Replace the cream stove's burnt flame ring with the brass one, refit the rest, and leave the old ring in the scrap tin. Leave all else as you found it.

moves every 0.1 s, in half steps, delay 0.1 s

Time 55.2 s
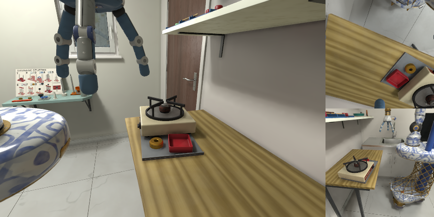C521 R473507314500600500482500598142t500418647i571541647m429541647e399411315

hold
R502502511500502500500t500506500i495497500m505497500
R507506529500506500500t500512500i490494500m510494500
R511512553502510499500t500511500i490494500m510494500
R515518572503516498500t500509499i491495499m509495499
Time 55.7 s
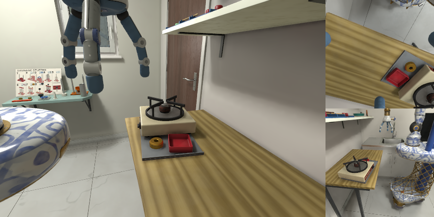C521 R474508318500600500485500599130t500427647i563536647m437536647e400411315

R518520587502518496500t500506500i491495500m509495500
R522522596502520496500t500505500i490495500m510495500
R524522600503522498500t500506500i490494500m510494500
R523522598503522498500t500507500i490494500m510494500
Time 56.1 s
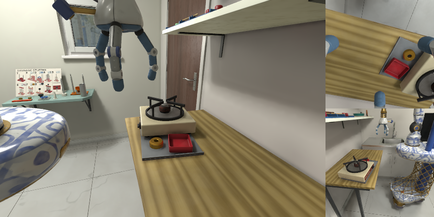C521 R478512337502600501499499600107t500435647i552530647m448530647e406412318

R521524599505520497500t500508500i490494500m510494500
R521524599504520495500t500508500i490494500m510494500
R522522601504520495500t500508500i490494500m510494500
R522522601505520497500t500508500i490494500m510494500
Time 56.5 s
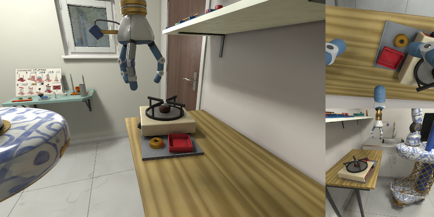C521 R484518361505600502516498599080t500446647i539522647m461522647e420414326

R522524601505522497500t500509500i489494500m511494500
R524524600502522496500t500510500i489494500m511494500
R524522600502520496500t500512500i489494500m511494500
R522522601504520495500t500512500i489494500m511494500
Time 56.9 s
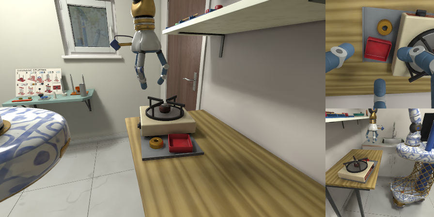C521 R488523383507600502531496595053t500458647i526515647m474515647e430420336

R521524599505520497500t500512500i494496500m507496500
R523524598505520497500t500513500i495497500m505497500
R523524598504522495500t500513500i496498500m504498500
R523522598504522495500t500503499i494496498m506496498
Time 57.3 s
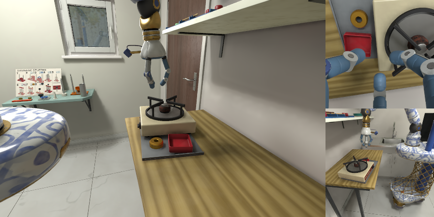C521 R493527402509600503544493590033t500472647i520511647m481511647e436426346

R521520592502520496500t500512495i482489491m518489491
R522520582502516496500t500504500i500499500m500500499
R518516565502514496500t500508498i493496497m506496497
R511510545502510496500t500497502i509505504m491505504
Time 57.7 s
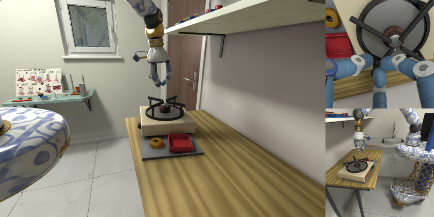C521 R497532421511599502556492583012t500482645i511506644m490506643e442437360

R507504524t500498501
R504500509502502499500
Ri503502501
hold
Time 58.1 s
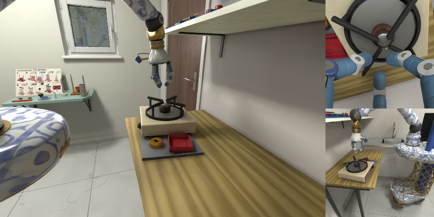C521 R498533425513599503559490580023t500480646i517509646m483509646e443442365

hold
R509508496
R523522494
R538538491
R547550490
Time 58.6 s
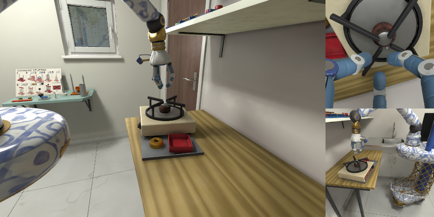C521 R500535425513599503559491580024t500480646i517510646m483510646e444443365

R542548491
R532536493
R517522496
hold
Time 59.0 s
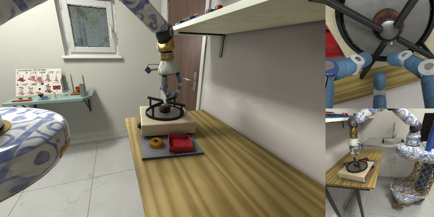C521 R509544423512599503559491580024t500480646i517510646m483510646e450451366

R502500499
hold
hold
hold
R503516501499500503500
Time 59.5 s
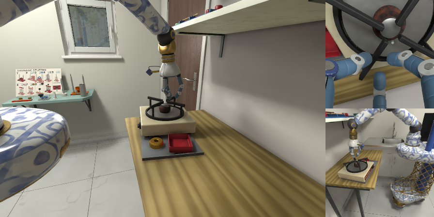C521 R510546423513599503559490580024t500480646i517510646m483510646e451452367

R504532499497500507500
R504536499497500509500
R503530501497500509500
R501516502
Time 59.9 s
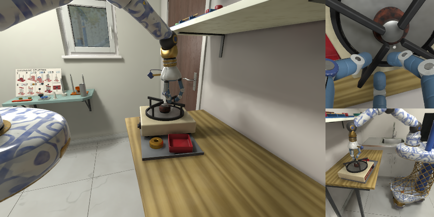C521 R510552423508600501559495580024t500480646i517510646m483510646e455459368

hold
hold
R500500500
Rt500502500i498499500m502499500
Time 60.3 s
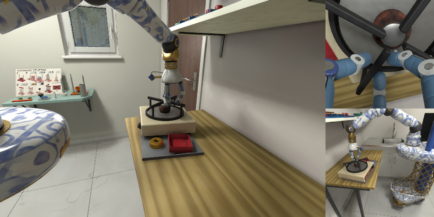C521 R510553423506600500559496581024t500480646i517510646m483510646e455459368

Rt500504500i496498500m504498500
Ri496498500
Rt500504500i496498500m504498500
Rt500504500i496498500m504498500
Rt500504500i495497500m504498500
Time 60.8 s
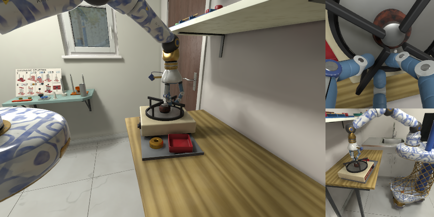C521 R510553423506600500559496581015t500484646i513508647m487508647e455459368

Rt500504500i499500500m505497500
Rt500499500
Rm506496499
Rm506496499
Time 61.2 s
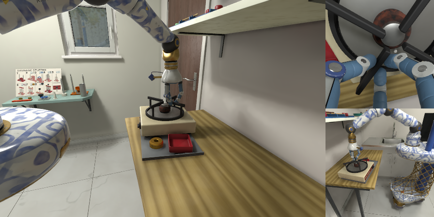C521 R511553423506600500559496581012t500485647i512508647m490507648e455459368

Rm507495499
Rt500507497i492495495m509494494
Rt500519490i478486485m522486482
Rt500528482i468481472m532480468
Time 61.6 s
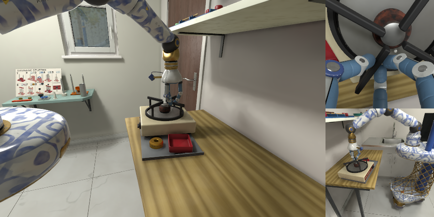C521 R510553423506600500559496581006t500485646i509506645m494505647e455459368

R498496501499500498500t500530480i470481472m532479466
R495488503496500493500i471482473m531479467
R490478507491500487500i472482474m531479468
R482466512485500478500
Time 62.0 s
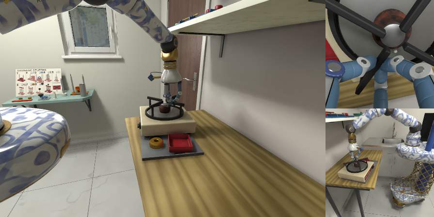C521 R510553423509600498559496581002t500487645i506505644m495505646e454459369

R478458517482500474500t500528481i471482472m532480467
R471452522480500470500
R466454525476500468500
R462458526476500468500
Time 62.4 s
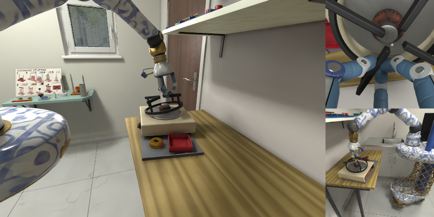C521 R505543427531593482558496581002t500487645i506505644m496505646e439455378

R460460530476500468500
R460450527476500468500
R459434525479500469500
R466412511482500474500
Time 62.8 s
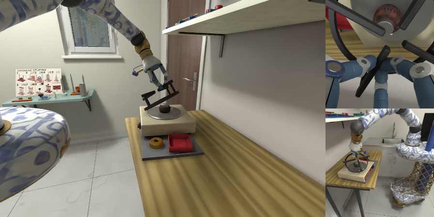C521 R498535432549582469557497582002t500487645i506505644m496505646e429457385

R476400492487500480500
R497428453490502490500
R514468418
R526490400
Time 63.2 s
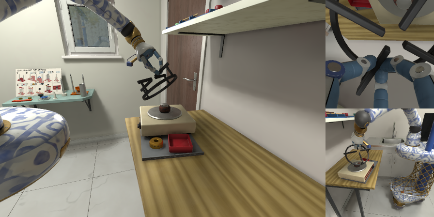C521 R496520424558572462557497582001t500487645i506505644m496505645e420447382

R525494398500500500500
R525496401
R524498399
R525500398
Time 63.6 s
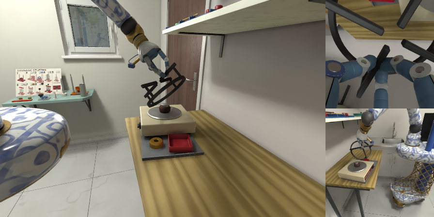C521 R501520405559572463557497582001t500487645i506505644m496505645e419438374

R526504400
R525518406
R523532409
R521542413
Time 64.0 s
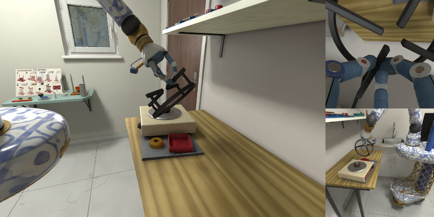C521 R507524384558572463557497582001t500487645i506505644m496505645e420431366

R522548415
R522550415e514512510
R522550415e516518516
R520548416e520522515
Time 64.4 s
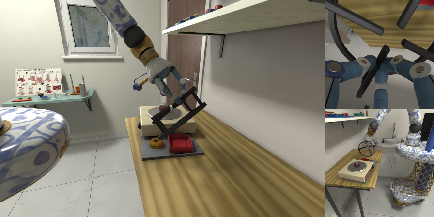C521 R512535366558572463557497582001t500487645i506505644m496505645e423431365

R522550415e527528518
R524554418503500505500
R529558422507500510500
R534558436512500518500
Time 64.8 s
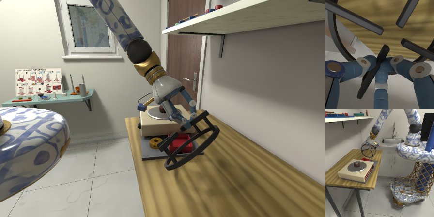C521 R518547348556574464557497582001t500487645i506505644m496505645e429437369

R535552452518500526500
R536538464522500529500
R536528471523500530500
R535526476524500532500
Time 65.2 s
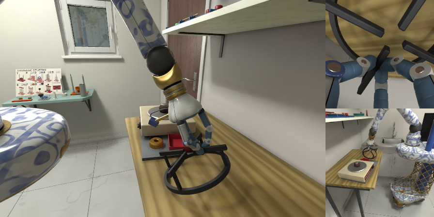C521 R525559338542587474558497582001t500487645i506505644m496505645e449439354

R535528476524500532500
R531530479525500529500
R528530481523500528500
R520524487521498524500
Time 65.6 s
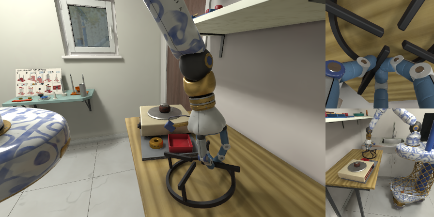C521 R532567333518598491559497580001t500487645i506505644m496505645e468447320

R513520491517498518500
R509514496511500512500
R506510498507500510500
hold
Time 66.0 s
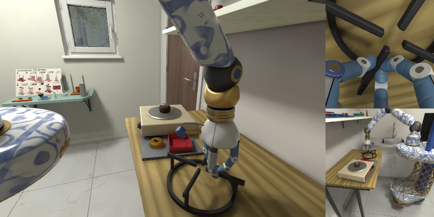C521 R534571332508600499559496580001t500488645i506505644m496505646e473454312

R500498500503500501500
hold
hold
R500500500t500515492i483490488m518488486
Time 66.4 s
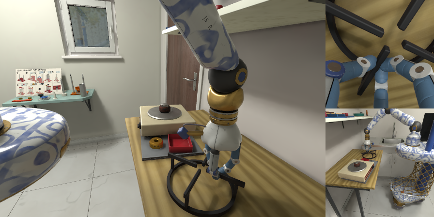C521 R535572332506600501559496580001t500488645i506505644m496505646e473456310

Rt500500501i499500500m501500500
Rt500499500i501500500m499500500
Rt500499500i501500500m499500500
Rt500499499i501500499m499500499
Rt500498499i502501499m498501499
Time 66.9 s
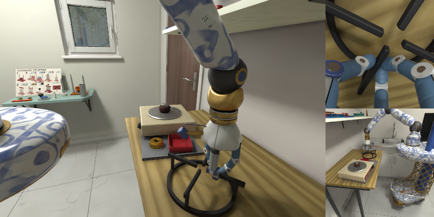C521 R535572332507600501559496580007t500485646i508506644m494507646e474456310

Rt500494500i506503501m491504500
Rt500492500i507503502m489504500
Rt500496501i507502503
Rt500500501i505501502m495501501
R500490500i503501501
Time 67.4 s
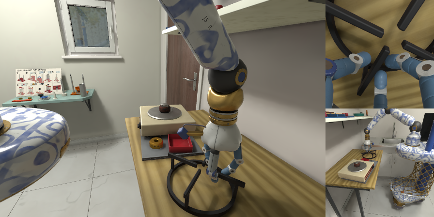C521 R535572332507600501559496580022t500478646i514509646m485510646e474456310

R500474500t500502500
R497458507499502503500
R492448517499508503500
R489438537501518504500
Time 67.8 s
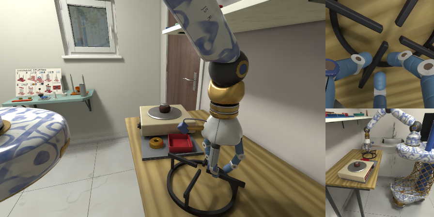C521 R534565333506600500560496580024t500480647i517510647m483510647e471451311

R480434557502526506500
R476444575502528506500
R470462588501524504500
R469480596499518503500
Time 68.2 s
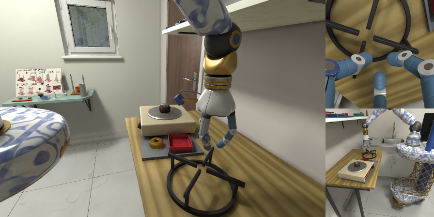C521 R530554343503600500572498569024t500480647i517510647m483510647e467445317

R467492597499512503500
R467498597501510502500
R465500598501510502500
R466502600500510500500
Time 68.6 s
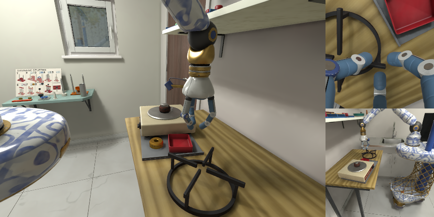C521 R523551364501600500579499561024t500480647i517510647m483510647e465444329

R466502600500510500500
R466500600500510500500
R465500598501510502500e493518551
R465500598501512502500e493522551
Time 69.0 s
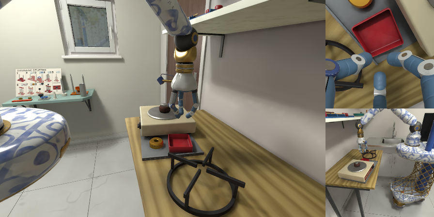C521 R516552386501600499584499554024t500480647i517510647m483510647e463446342

R467500597500512500500
R465502598500510500500
R465502598502510499500
R469500593503510501500
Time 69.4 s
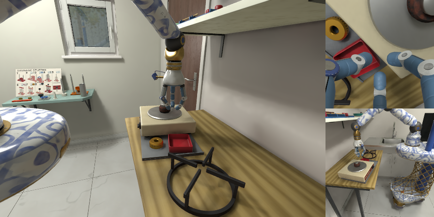C521 R508552409500600499589500546024t500480647i517510647m483510647e460453357

R471500585501508502500
R477500566500506500500
R484500547
R490500528502502499500
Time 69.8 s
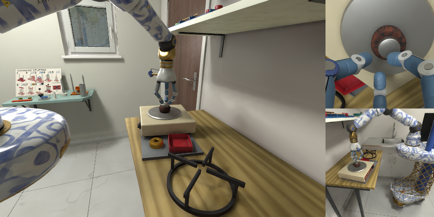C521 R503552425500600499591501541024t500480647i517510647m483510647e458459365

hold
hold
hold
hold
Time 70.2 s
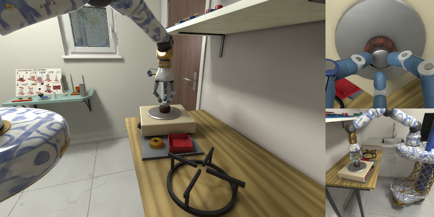C521 R501552428500600500591500541024t500480647i517510647m483510647e457461367

R500500500t500497500i502501500m498501500
R500504500t500492500i507504500m493504500
R500512500t500492500i507504500
R500518500
R501518502
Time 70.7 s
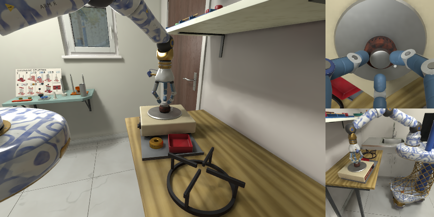C521 R501554428500600500591500541037t500473647i523513647m477514647e457462368

R501516502
R500510500
hold
hold
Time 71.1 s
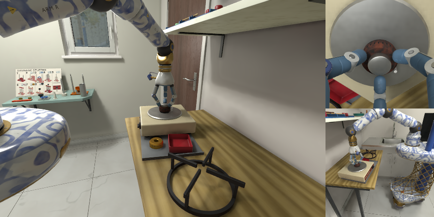C521 R501557429500600500591500541040t500472647i524514647m476514647e457463368

hold
Rt500503500i497498500m503498500
Rt500505500i495497500m505497500
Rt500505500
Rt500505500i495497500m505497500
Rt500505500i495497500m505497500
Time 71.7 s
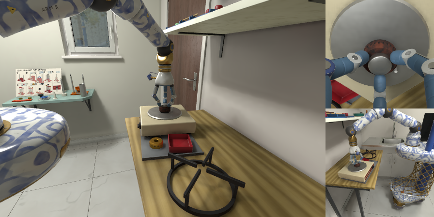C521 R501557428500600500591500541030t500477647i520511647m480512647e457463368

Rt500505500i495497500m501499499
Rt500502499i497498498m504497498
Rt500505497i492495495m510494495
Rt500507496i489494494m513493494
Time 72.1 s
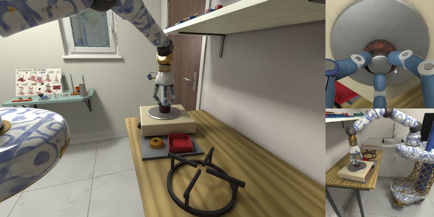C521 R501557428500600500591500541027t500479647i518511647m480511647e457463368

hold
R500498500m511494495
R500486500
R498476501
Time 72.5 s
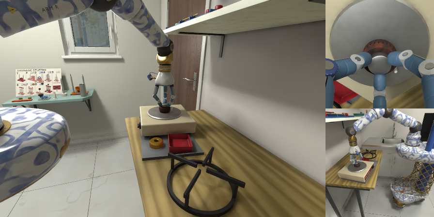C521 R502556429500600500591500541026t500479646i518510646m481511647e457462368

R483476511
R465484526
R448492538t500509497i488494495m513493494
R440496543t500510496i486493493m515492493
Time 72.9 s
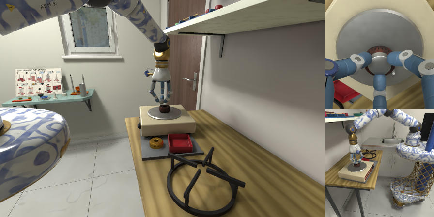C521 R495552433500600500591500541025t500479646i518510646m481511647e454460370

R436500548
R438506547m515491493
R448522538
R461536529
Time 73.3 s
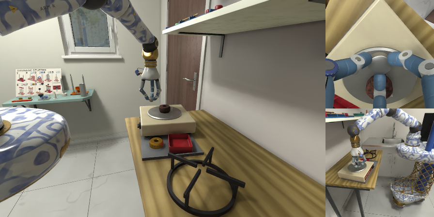C521 R482554443500600499591500541025t500480646i518510646m482511647e448461376

R474540518
R483538511
R492528506
R497518502
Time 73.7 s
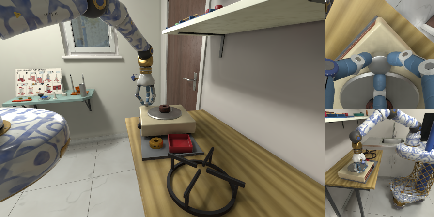C521 R478563446500600499591500541025t500480646i518510646m482511647e447466379

hold
hold
R502500499
hold
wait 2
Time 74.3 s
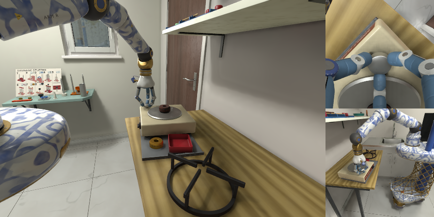C521 R478564446500600500591500541025t500480646i518510646m482511647e447466380

Rt500505498i493496497m508496497
Rt500499500i499500500m501500500
Ri501500500m499500500
Rt500499500i501501500m499501500
Rt500498500i502501500m498501500
Rt500497500i502502500m498501500
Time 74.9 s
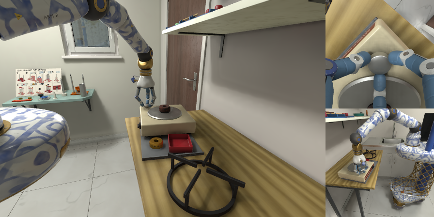C521 R478563446500600500591500541030t500477646i520511647m480512647e447466380

Rt500491500i507505500m493504500
Rt500487500i511507500m489506499
Rt500483500i515509500m486508499
Rt500483500i516509500m484509500
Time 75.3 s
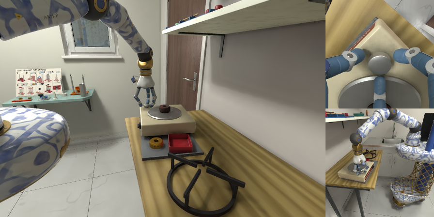C521 R478564446500600500591500541048t500467647i527516647m472516647e447466379

Rm488507500
hold
hold
hold
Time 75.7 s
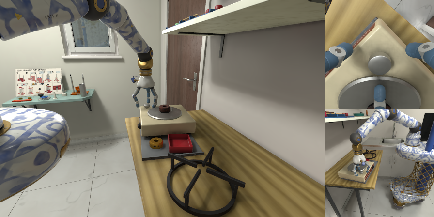C521 R478564446500600500591500541078t500453647i541523647m459524647e447466379

R499490498
R499474498
R505460497
R513456491
R527464479
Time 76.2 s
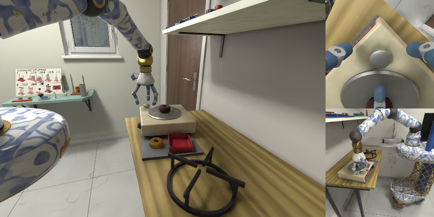C521 R479558445500600500591500541079t500452647i541523647m458524647e447462378

R544482468
R555496460
R557502456
R556502457
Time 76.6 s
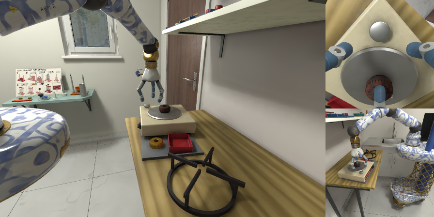C521 R487554439500600500591500541079t500452647i541523647m458524647e450461374

R556500457
R550500464
R539500471
R524502482
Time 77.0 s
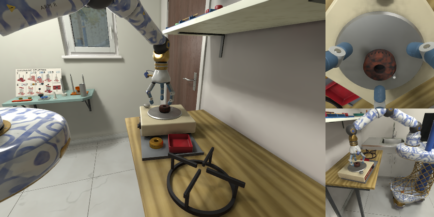C521 R498555431500600500591500541079t500452647i541523647m458524647e455461369

hold
R502500499
hold
hold
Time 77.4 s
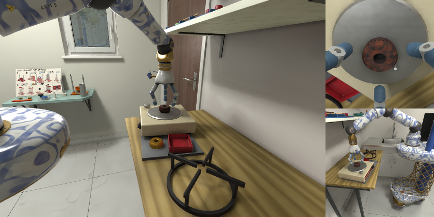C521 R501555428500600500591500541079t500452647i541523647m458524647e457462368

R500510500t500505500i496498500m504498500
R500522500
R500526500t500505500i496498500m504498500e510516500
R500520500t500505500i496497500m504497500
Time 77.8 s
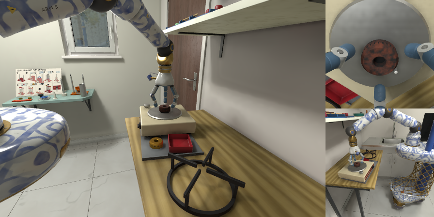C521 R502558428500600500591500541072t500457647i538522647m461523647e457463369

R500512500t500505500i495497500m504497500
Rt500505500m504497500
Rt500505500i495497500m505498500
Rt500505500i495497500m505498500
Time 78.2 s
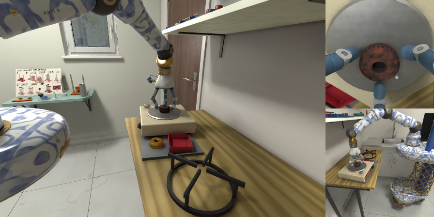C521 R501560429500600500591500541061t500462647i534519647m465520647e458465368

Rt500505500i495497500m505498500
Rt500505500i495497500m505497500
Rt500505500i495497500m505497500
Rt500501499i498499499m501499499
Rt500506498i492496497m508495497
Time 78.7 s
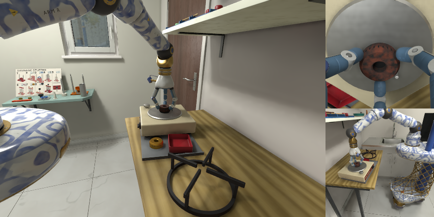C521 R501560429500600500591500541049t500468646i528516647m470517646e458465368

Rt500511496i486492494m514492494
Rt500514495i483490493m518489493
R500496500m517490494
R500486500t500513496
R501474497500502500500
R507472481500506500500
R514478459500512500500
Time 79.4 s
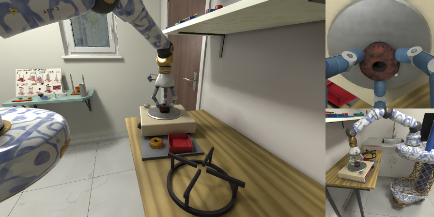C521 R502557428500600500592500540047t500469646i527515646m471517646e458462367

R522488437500520500500
R530496419500524500500
R532502408498528501500
R531504404498530501500
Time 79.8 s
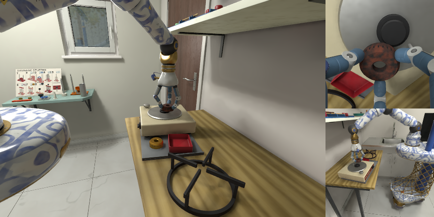C521 R507556414500600500597500526047t500469646i527515646m471517646e460455358

R531504404500528500500
R532508408500528500500
R528522420500526500500
R524538435500522500500
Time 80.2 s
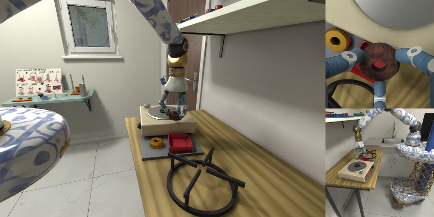C521 R514558394500600500600500504047t500469646i527515646m471517646e463451349

R515548451498518501500
R511550466498514501500
R507542478500510500500
R505530487499508498500
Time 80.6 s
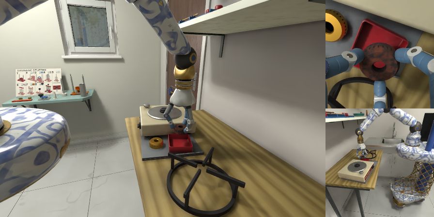C521 R517569384499600499600501492047t500469646i527515646m471517646e467455348

R500514493
R499502498
hold
hold
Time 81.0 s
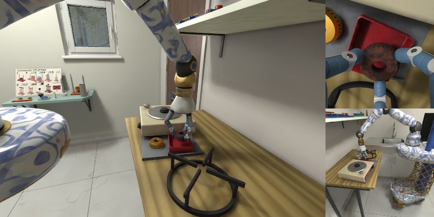C521 R517572383500600499599500489047t500469646i527515646m471517646e467456348

hold
hold
hold
R500496500
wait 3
R498502501502504499500
R499506503502508499500
R499512503500510500500
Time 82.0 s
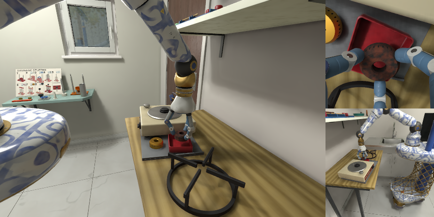C521 R517572383500600500599500487047t500469646i527515646m471517646e467457348

R499520503500508500500
R498524501500504500500
R497522499500502500500
R499516498
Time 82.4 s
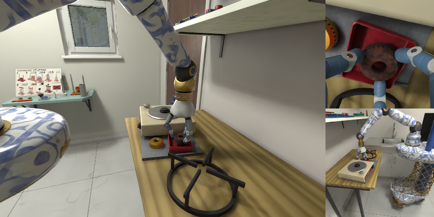C521 R517576384500600500598500483047t500469646i527515646m471517646e468459350

R500512500
hold
hold
hold
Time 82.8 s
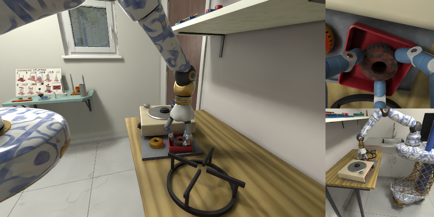C521 R517579384500600499598500482047t500469646i527515646m471517646e469461350

hold
R499500498t500510497i487493496m512492496
Rt500503499i496498499m504497499
R500498500t500499500i501500500m499500500
Rt500499500i501500500m499501500
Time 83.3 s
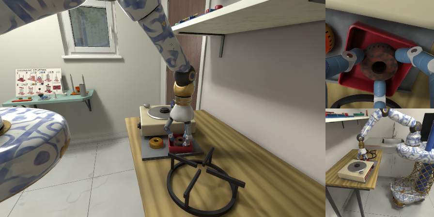C521 R517579384500600500598500482049t500468646i527516647m471517647e469461350

Rt500498500i502501500m498501500
Rt500497500i503502500m498502500
Rt500496500i504502500
Ri503502500m499501500
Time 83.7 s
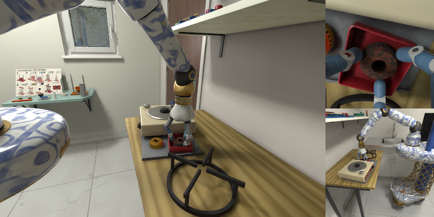C521 R517579384500600500598500482054t500465646i530517647m469519647e468461350

R499498498
R500484500
R497472499
R477470501502502499500
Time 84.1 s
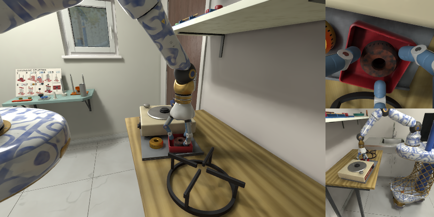C521 R517577384500600500598500482057t500463646i532518647m468519647e468460350

R453474503502506499500
R432484503503508498500
R420494503505510497500
R423500504504510499500
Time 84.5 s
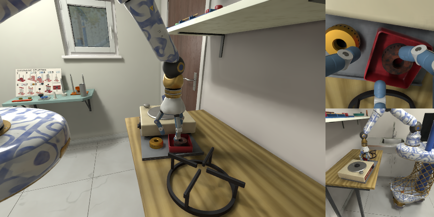C521 R504573384503600502597498477057t500463646i532518647m468519647e461449351

R435504503503506501500
R452506501502504499500
R467506501
R486504500e501498497
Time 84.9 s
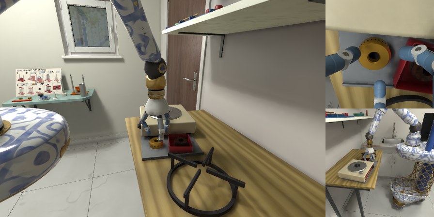C521 R493574385504600504596497473057t500463646i532518647m468519647e456445353

hold
R500500500
hold
R500500500t500497500i503502500m497501500
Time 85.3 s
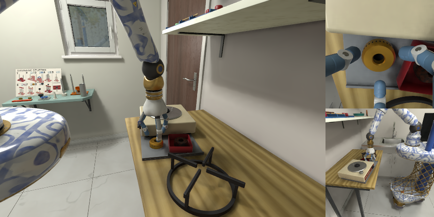C521 R492574385503600504596498473057t500463646i532518647m468519647e456445352

R501510497
R499520496500502500500
R498524497
R499522498500502500500
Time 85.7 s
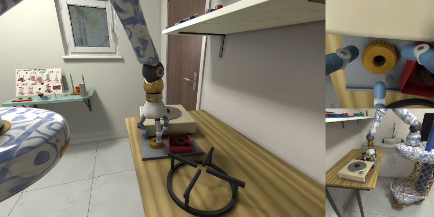C521 R492578384503600504596498472063t500461646i535520647m466520647e458447353

R500520500
R500518500
hold
hold
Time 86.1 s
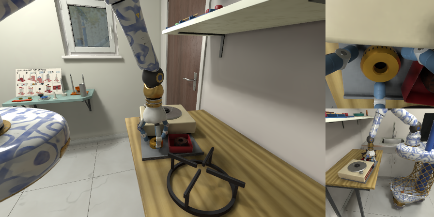C521 R492581384503600503596498472063t500461646i535520647m466520647e459449354

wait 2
Rt500502500i498499500m502499500
Rt500504500i496498500m504498500
Rt500504500i496498500
Rt500504500i496498500m504498500
R500500500t500504500i496498500m499500500
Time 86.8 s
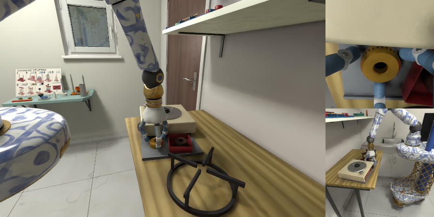C521 R492581384503600504596498472057t500464646i532518647m468519647e459449354

Rt500504500i496498500m499500500
Rt500504500i496498500
Rt500502500i497498499m504498499
Rt500506498i491494497m511494497
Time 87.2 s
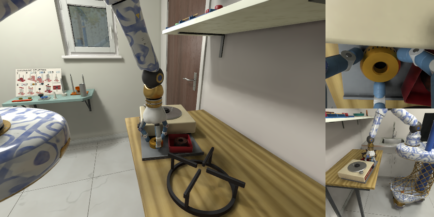C521 R492581384503600504596498472053t500468647i529517647m467518647e459449354

Rt500511496i485490494m517491495
R500498500t500513495i484490493m517491494
R500482500
R501464502t500512496
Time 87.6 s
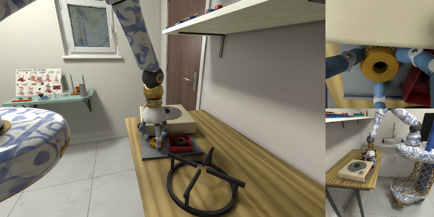C521 R492581384503600504596498472049t500469646i527516646m470517646e458448354

R501446504500496500500i487492495m516490494
R502432511500492500500
R505416521501484502500
R507410532501476502500
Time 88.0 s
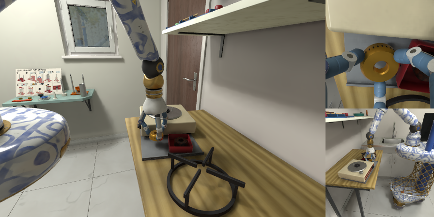C521 R492569386503600504597498476047t500469646i526514645m470518646e454440350

R510430544500468500500
R511456555498464501500m515489494
R512480560498464501500
R513492559500464500500
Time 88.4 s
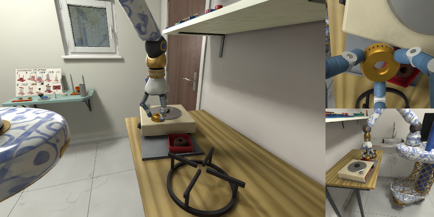C521 R495556396501600504600499500047t500469646i526514645m470517646e453440350

R513498559502464499500
R513498561502464499500
R513498566502464499500
R515498569500466500500
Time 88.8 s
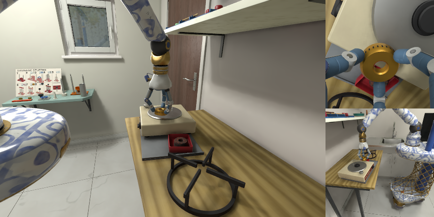C521 R497555407501600504597498523047t500469646i525514645m470517646e456445354

R515500572500478500500
R514502570502490499500i489493496m515489494
R511502555502496499500
R509500538
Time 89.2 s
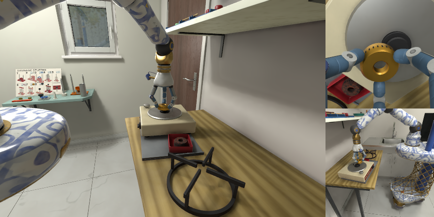C521 R500556424499600504592499540047t500469646i525514645m470517646e458458364

R505498518
R500498507
hold
hold
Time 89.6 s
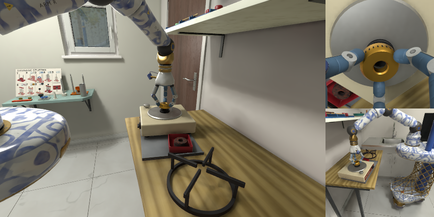C521 R501556428500600505591498540047t500469646i525514646m470516646e458460365

R502498499511500495500
R501498497520500491500
R499498496517500493500
hold
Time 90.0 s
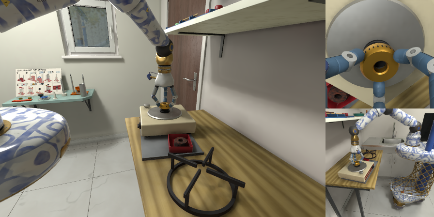C521 R502556428503599512591492540047t500469646i525514646m470516646e458456362

hold
hold
R499502498
R499506498
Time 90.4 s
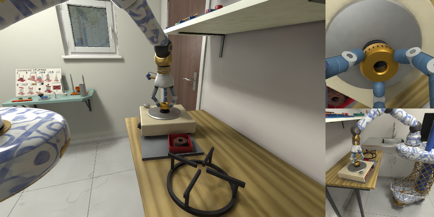C521 R502556428504599515591490540047t500469646i525514646m470516646e458455361

R500510500
R500510500t500512496i490492496m515488494
R500508500
R499506498
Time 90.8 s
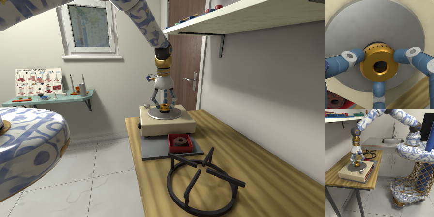C521 R502559428504599515591490540047t500469646i525514646m469516646e459456361

hold
hold
R500498500
hold
R500500500t500510497i492494497m511491496
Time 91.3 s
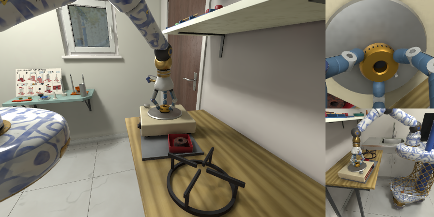C521 R502560428504599515591490540047t500469646i525514646m469516646e459457362

Rt500503499i497498499m504497499
Rt500499500i501500500m499500500
Rt500499500i501501500m499501500
Rt500498500i502501500m499501500
Rt500498500i502501500m498501500
Rt500495500i505503500m496502500
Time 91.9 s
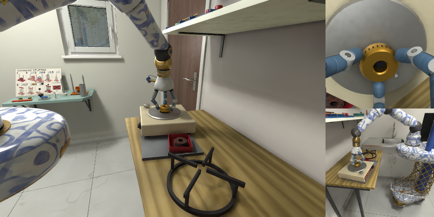C521 R502560428504599515591490540052t500466646i528516646m467517647e459457362

Ri506503500m497502500
Ri505503500m500501500
hold
R500498500
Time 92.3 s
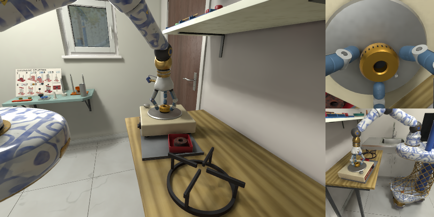C521 R502560428504599515591490540061t500462646i533518646m465519647e459457362

R500490500496500501500
R500482500489500502500
R499476503488500503500
R498476504488500503500
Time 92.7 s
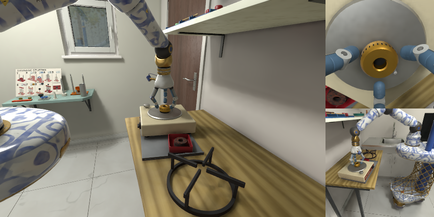C521 R501558428503599510591493540061t500462646i534519646m466519647e458457363

R485480513488500503500m500501500
R466486525489500502500
R451494538494500502500
R442500546496500501500
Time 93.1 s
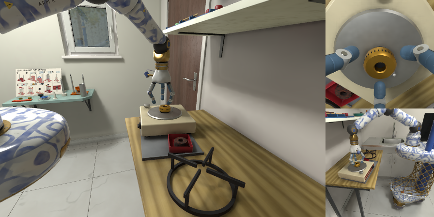C521 R497554432501600503591498541061t500462646i534519646m466520647e456459367

R439504549496500501500
R439508546
R449512539498500501500
R458518531
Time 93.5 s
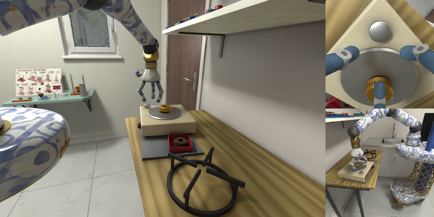C521 R483556442500600500591500541061t500462646i534519646m466520647e448462376

R470520523
R478518515
R488510508
hold
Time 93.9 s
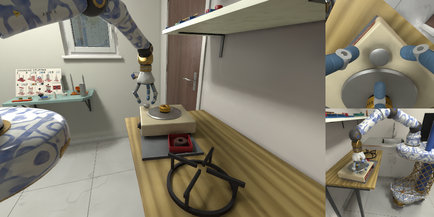C521 R478559446500600499591500541061t500462646i534519646m466520647e447464379

hold
hold
R500508500t500504500i496498500m504497500
R500518500
R498520501t500504500m504498500
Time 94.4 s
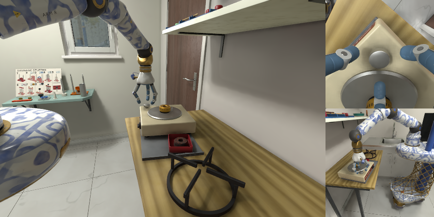C521 R478560446500600500591500541058t500463646i532518646m468519647e447465379

R497516499t500504500i497498500m504498500
R497510499t500504500i497498500m504498500
Rt500504500i497498500m504498500
Rt500504500i497498500m504498500
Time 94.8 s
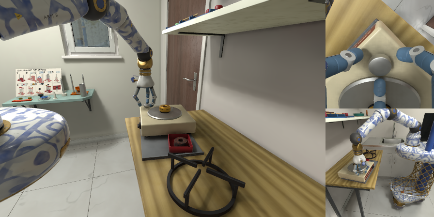C521 R478563446500600500591500540049t500468646i529516646m472516646e447466380

Rt500504500i497498500m504498500
Rt500504500i497499500m504498500
Rt500504500i497499500m504498500
Rt500504500i497499500m504498500
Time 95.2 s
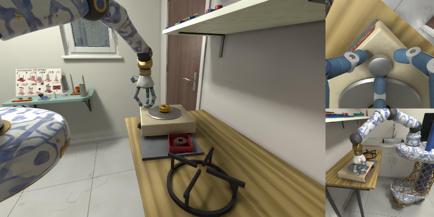C521 R478564446500600500591500541039t500473646i525514646m477514646e447466380

Rt500504501i497498501m504497500
Rt500504501i497498501m504497500
Rt500504500i497498500m504497500
Rt500506500i495497500m501500500
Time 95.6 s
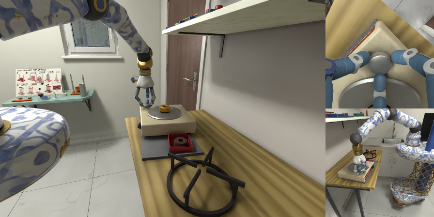C521 R478564446500600500591500541030t500478647i522512647m481511647e447466380

R500496500t500500499
R502482499t500502499i499499499m502498499
R503464498t500505497i495497497m508494496
R510452490t500510496i491495495m512492494
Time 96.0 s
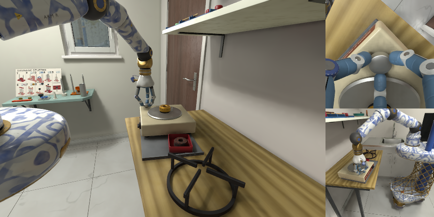C521 R478561446500600500591500541028t500479647i520511647m481512647e446464379

R524452482i490494495e513476477
R540466470t500510496i489494495m512492494
R554484461t500511496i488493495m514492494
R558494458t500511495i487493494m514491493
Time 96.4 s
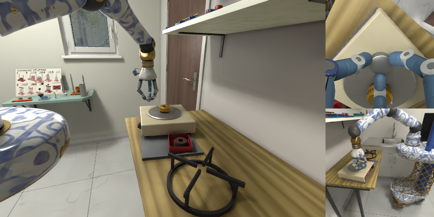C521 R482553442500600500591500540026t500480646i519511646m482511646e449461375

R559498455
R559500455
R554500459
R542500469
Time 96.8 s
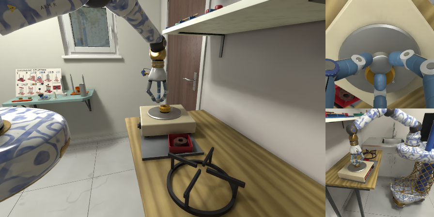C521 R496553432500600500591500541025t500481646i519511646m482511646e456461369

R529500478
R514500488
R504500495
hold
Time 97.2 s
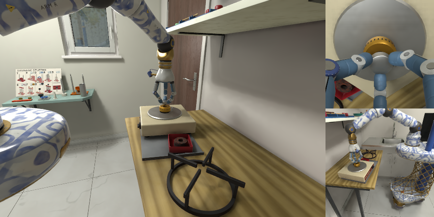C521 R502553428500600500591500541025t500481646i519511646m482511646e457461367

hold
R500504500
R499510498
R499512498
R499512498
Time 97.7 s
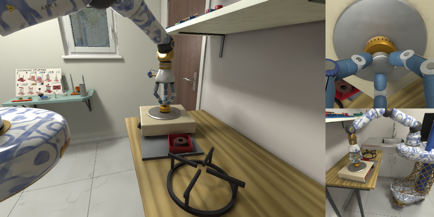C521 R502555428500600500591500541025t500481646i519511646m482511646e458462367

R500510500
R500510500
hold
hold
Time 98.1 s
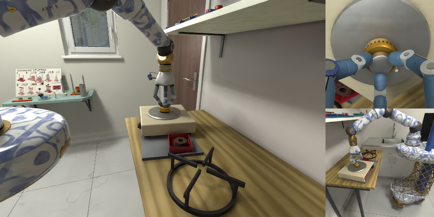C521 R502557428500600500591500541025t500481646i519511646m482511646e458463368

hold
R500500500t500508497i490494496m510492495
Rt500503499i497498499m504497499
Rt500499500i501500500m500501500
Rt500499500i501501500m499501500
Rt500498500i501501500m498501500
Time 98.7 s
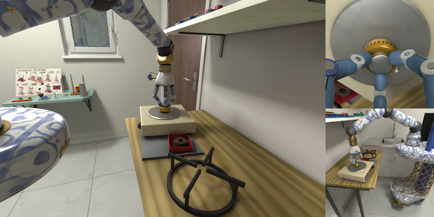C521 R502557428500600500591500541028t500479647i520511646m481512647e458463368

Rt500498500i502501500m498501500
Rt500497500i502502500m498501500
Rt500498500i502501500
Ri499500500m498501500
Rm499500500
R500498500
R501484497
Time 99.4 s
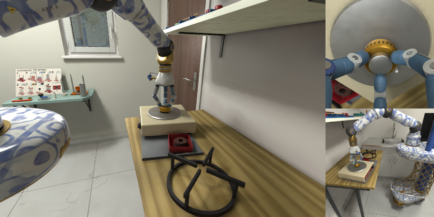C521 R502557428500600500591500541033t500476647i521513646m479513647e458463368

R503472491t500499500i501500500
R511478466500494500500
R521492438499488498500m499500500
R530500412499484498500
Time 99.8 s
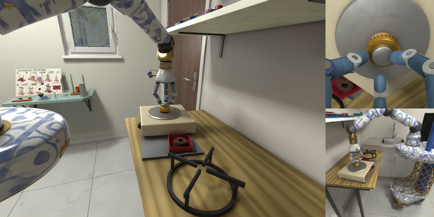C521 R503553425500600500591500542034t500475647i521512646m479513647e458459365

R534500397499482498500
R535502392499480498500
R535502394499480498500
R535502394499480498500
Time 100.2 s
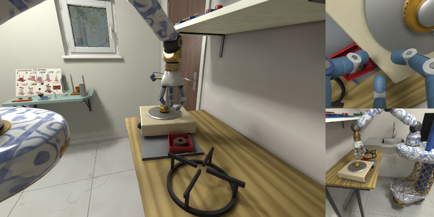C521 R510553404502600500584499554035t500475647i522513646m478513647e461451352

R535502394499480498500
R535502394499480498500
R536502393499480498500e515488429
R535502394499480498500
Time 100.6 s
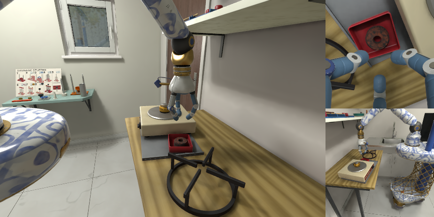C521 R518554379504600500574497567035t500475647i522513646m478513647e465445335

R535502394501480497500
R533504395499482498500
R536504396499482498500
R534512400499484498500
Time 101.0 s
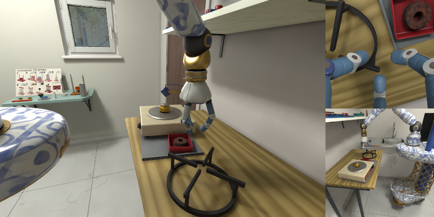C521 R526555356505600500563496577035t500475647i522513646m478513647e467445321

R529520408499486498500
R525528420499490498500
R523534434
R518532452
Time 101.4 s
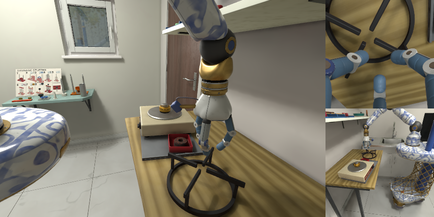C521 R532560338506600501556496583035t500475647i522513646m478513647e469449311

R511524466500500500500
R504512485
R502504496
hold
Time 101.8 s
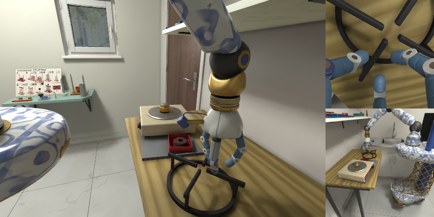C521 R534564332506600501556496583035t500475647i522513646m478513647e471451309

hold
R500508500t500503500i498499500m503499500
R500518500t500505500i496498500m505497500
R500524500
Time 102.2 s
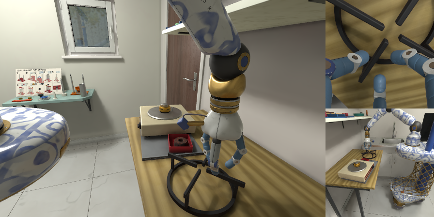C521 R534566332506600501556496583031t500477647i521512646m480512647e472452309

R498524501t500503499i497498499m503498499
R498520501t500506498i492496497m507496497
R500518500t500501500i499499500m501500500
Rt500499501
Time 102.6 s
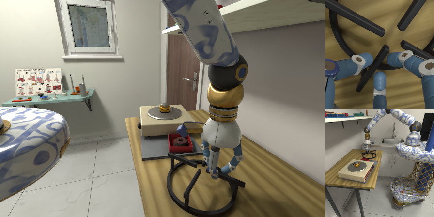C521 R534570332506600501556496583019t500482646i515509645m485509645e473454309

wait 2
Rm499500500
Rt500503500i498499500m502498500
Rt500505500i496498500m504497500
Rt500506500
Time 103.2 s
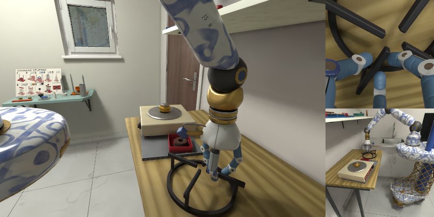C521 R534571332506600501556496583019t500483647i516509646m485509647e473455310

Rt500505500i496498500m504498500
Rt500505500i496498500m505498500
Rt500501500i496498500m505497500
Rt500500499i501500500m505497499
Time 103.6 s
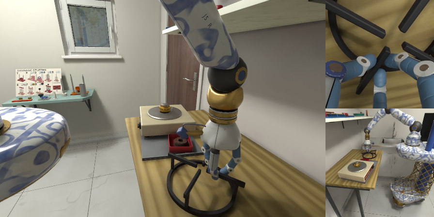C521 R534571332506600501556496583012t500486648i512508647m488508648e473455310

Ri501500500m506496499
Rm506496499
Rm506496499
Rt500506497i493496496m508494495
Rt500518491i479488486m522486483
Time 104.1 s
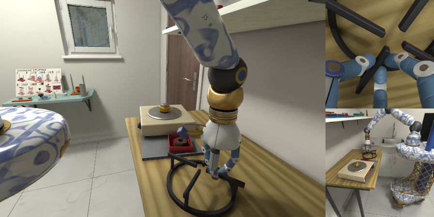C521 R534571332506600501556496583011t500485647i513508647m492506648e473455310

Rt500528482i468482473m532480469
Rt500530479i470481473m533479466
R498496501499498498500i472482475
R495490503496500493500i471482473
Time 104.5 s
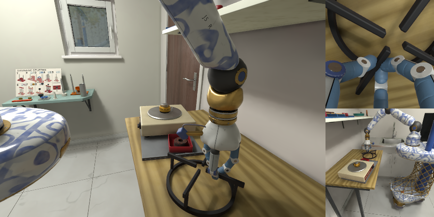C521 R534571332506600501556496583002t500488645i506505643m496505646e473455310

R492482506492500488500t500528481
R485470510488502482500
R478462515483502475500
R472456519483502471500
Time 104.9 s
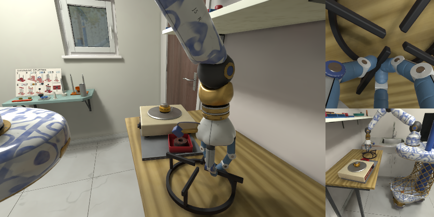C521 R532569333514599495556496583002t500488645i506506643m496505646e470449315

R469456521481502469500
R467460522479502469500
R466464525479502469500
R463464527480504470500e410498645
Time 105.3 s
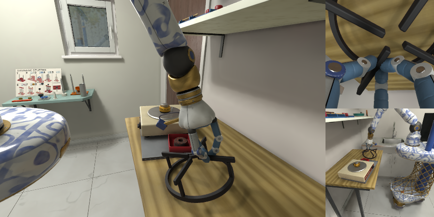C521 R526560337538590480555495583002t500488645i506505643m496505646e453438346

R461460531480504470500e395516648
R459444542479502469500e380516630
R457428558480502470500e379504589
R461430575488502482500
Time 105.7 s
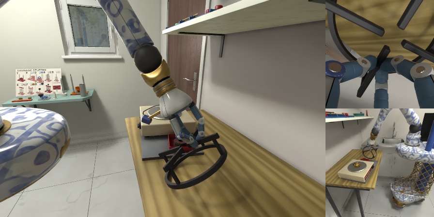C521 R518551344556577468556494583002t500488645i506505644m496505645e429439372

R467438587496502493500
R473444593499504498500
R475450594
R475452594
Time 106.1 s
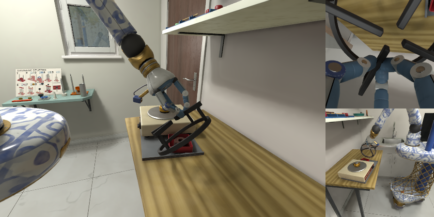C521 R512539360560572464557494582002t500488645i506505644m496506645e423433368

R475450594500502500500
R475448594
R475450594500502500500
R475452594500502500500
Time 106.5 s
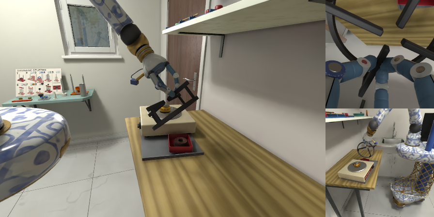C521 R507529380559572463558494581002t500488645i506505644m496506645e420432367

R473456596
R474466600500502500500
R473480603
R474490604
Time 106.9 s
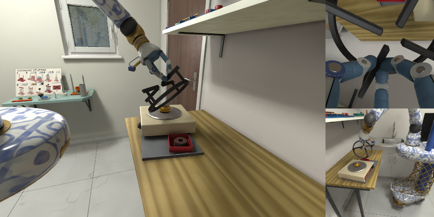C521 R501521404558572462560494580002t500488645i506505644m496506645e418438375

R474494604
R473496603
R475502599501498502500m530478467
R489530573506498506500
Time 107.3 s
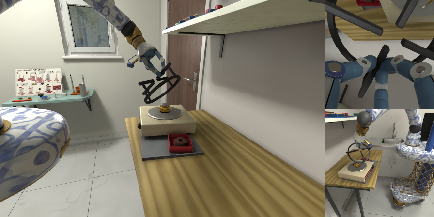C521 R496520423558572461560495580002t500488645i506505644m496506645e419447383

R507562539511498512500
R522574507515500519500
R532570486518500524500
R538550474522500526500
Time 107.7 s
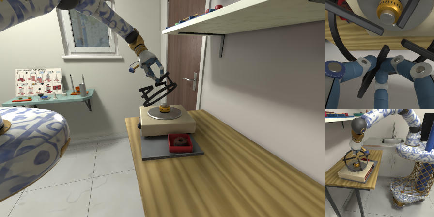C521 R497534433549581467560495580002t500488645i506505644m496505645e428458387

R537534473523498528500
R537526473523500530500
R534526472523500530500
R532526476521500527500
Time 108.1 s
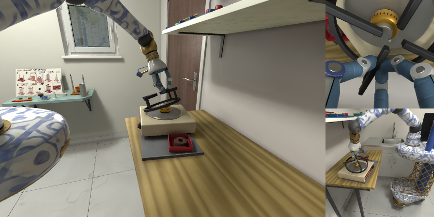C521 R504543428531593481561495579001t500488645i506505643m496505645e440456378

R526524478517500522500
R519518485514500517500
R512508489511500512500
hold
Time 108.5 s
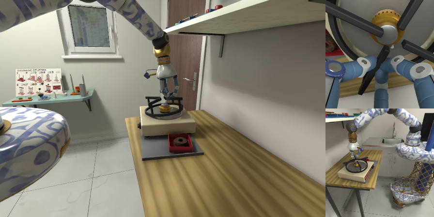C521 R508549425516598493562495578001t500488645i506505643m496505645e449457372

R501498497
hold
hold
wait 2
Rm530477468
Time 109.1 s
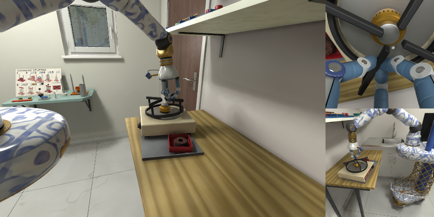C521 R509550424515599494562495578001t500488645i506505643m496505646e449457372

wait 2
R502500496501502504500
R504504492503504508500
R508508490506504508500
R507508493506502508500
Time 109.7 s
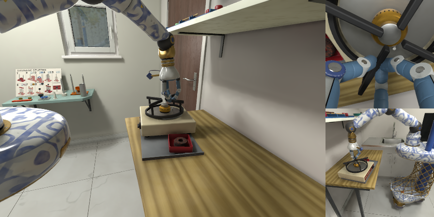C521 R509551424511599495563497577001t500488645i506505643m496505646e451458372

R506508494506500508500
R504506495504500507500
R501502497503500505500
hold
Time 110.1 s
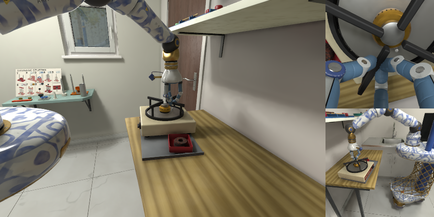C521 R510553423505600499564497577001t500488645i506505643m496505646e455460369

hold
R500500500t500516491i484490488m517487486
Rt500499500i499500500m501500500
Ri501500500m499500500
Rt500499500i501501500m499500500
Rt500499499i501500499m499500499
Rt500498499i502501499m498501499
Rt500494500i506502501m490504500
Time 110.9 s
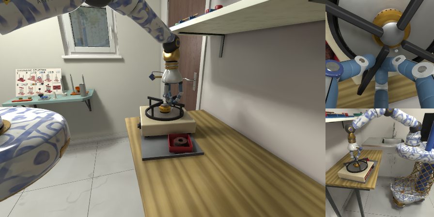C521 R510553423505600499564497577007t500484646i508507644m494507646e455460369

Rt500493500i507503502m488504500
Rt500496501i507503503m490503501
Rt500500501i505502502m496501501
R500492500501500497500
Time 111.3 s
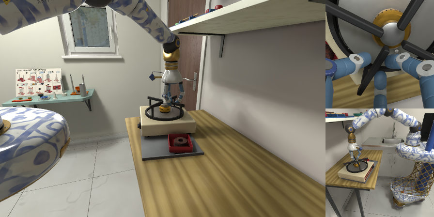C521 R510553423505600499564497577022t500478646i514509645m484510646e455460369

R499476498502500492500
R499466498504500488500
R499466498505500489500
R498478501503500493500
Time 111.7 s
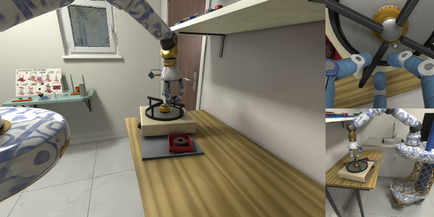C521 R511548423511599501564492577024t500480647i516510646m483510647e452454368

R498490501
hold
hold
hold
hold
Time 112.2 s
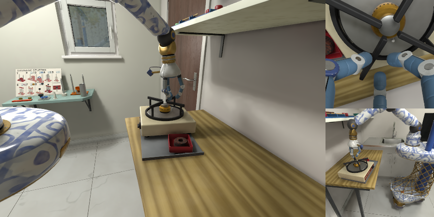C521 R510546423513599502564490577024t500480647i516510646m483510647e451452367

R484496494t500495500i506503500m495502500
R463490489t500489500i510506500m490505500
R442480486t500484500i514508500m486508500
R429474485t500483500i516509501m484509500
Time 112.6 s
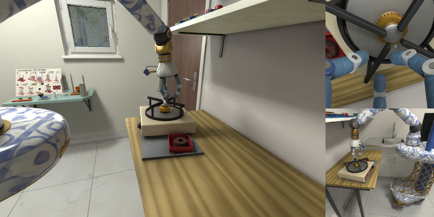C521 R503545421513599502563490577043t500470647i525515646m475514647e446446366

R417462488t500482500i517509501m484509500
R413454493t500482500i517509500m484510500
R421454498t500483500i516509500m485509500
R434460499
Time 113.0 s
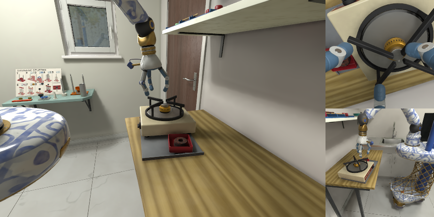C521 R486536419514599502563489577087t500447647i544525647m456526647e435434361

R451470499
R467480498i502501499
R484490498
R496496501
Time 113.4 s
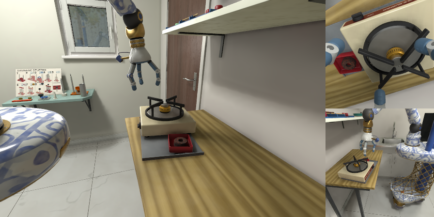C521 R478532419514599502563490577099t500442647i550529647m451529647e431430359

hold
hold
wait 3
R501498502
hold
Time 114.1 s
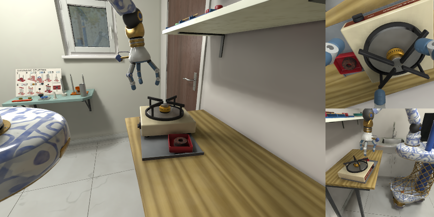C521 R478531419513599502563490577099t500442647i550529646m451529647e430430359

hold
hold
hold
hold
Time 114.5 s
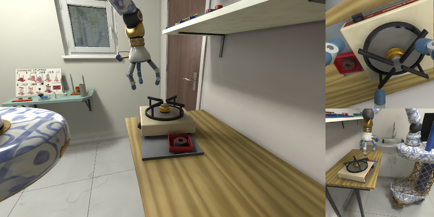C521 R478531419513599502563490577099t500442647i550529646m451529647e430430359

hold
hold
hold
hold
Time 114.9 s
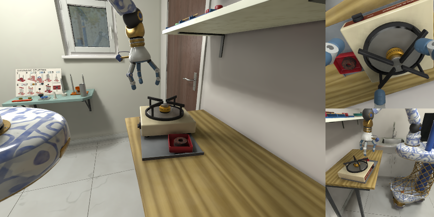C521 R478531419513599502563490577099t500442647i550529646m451529647e430430359

done
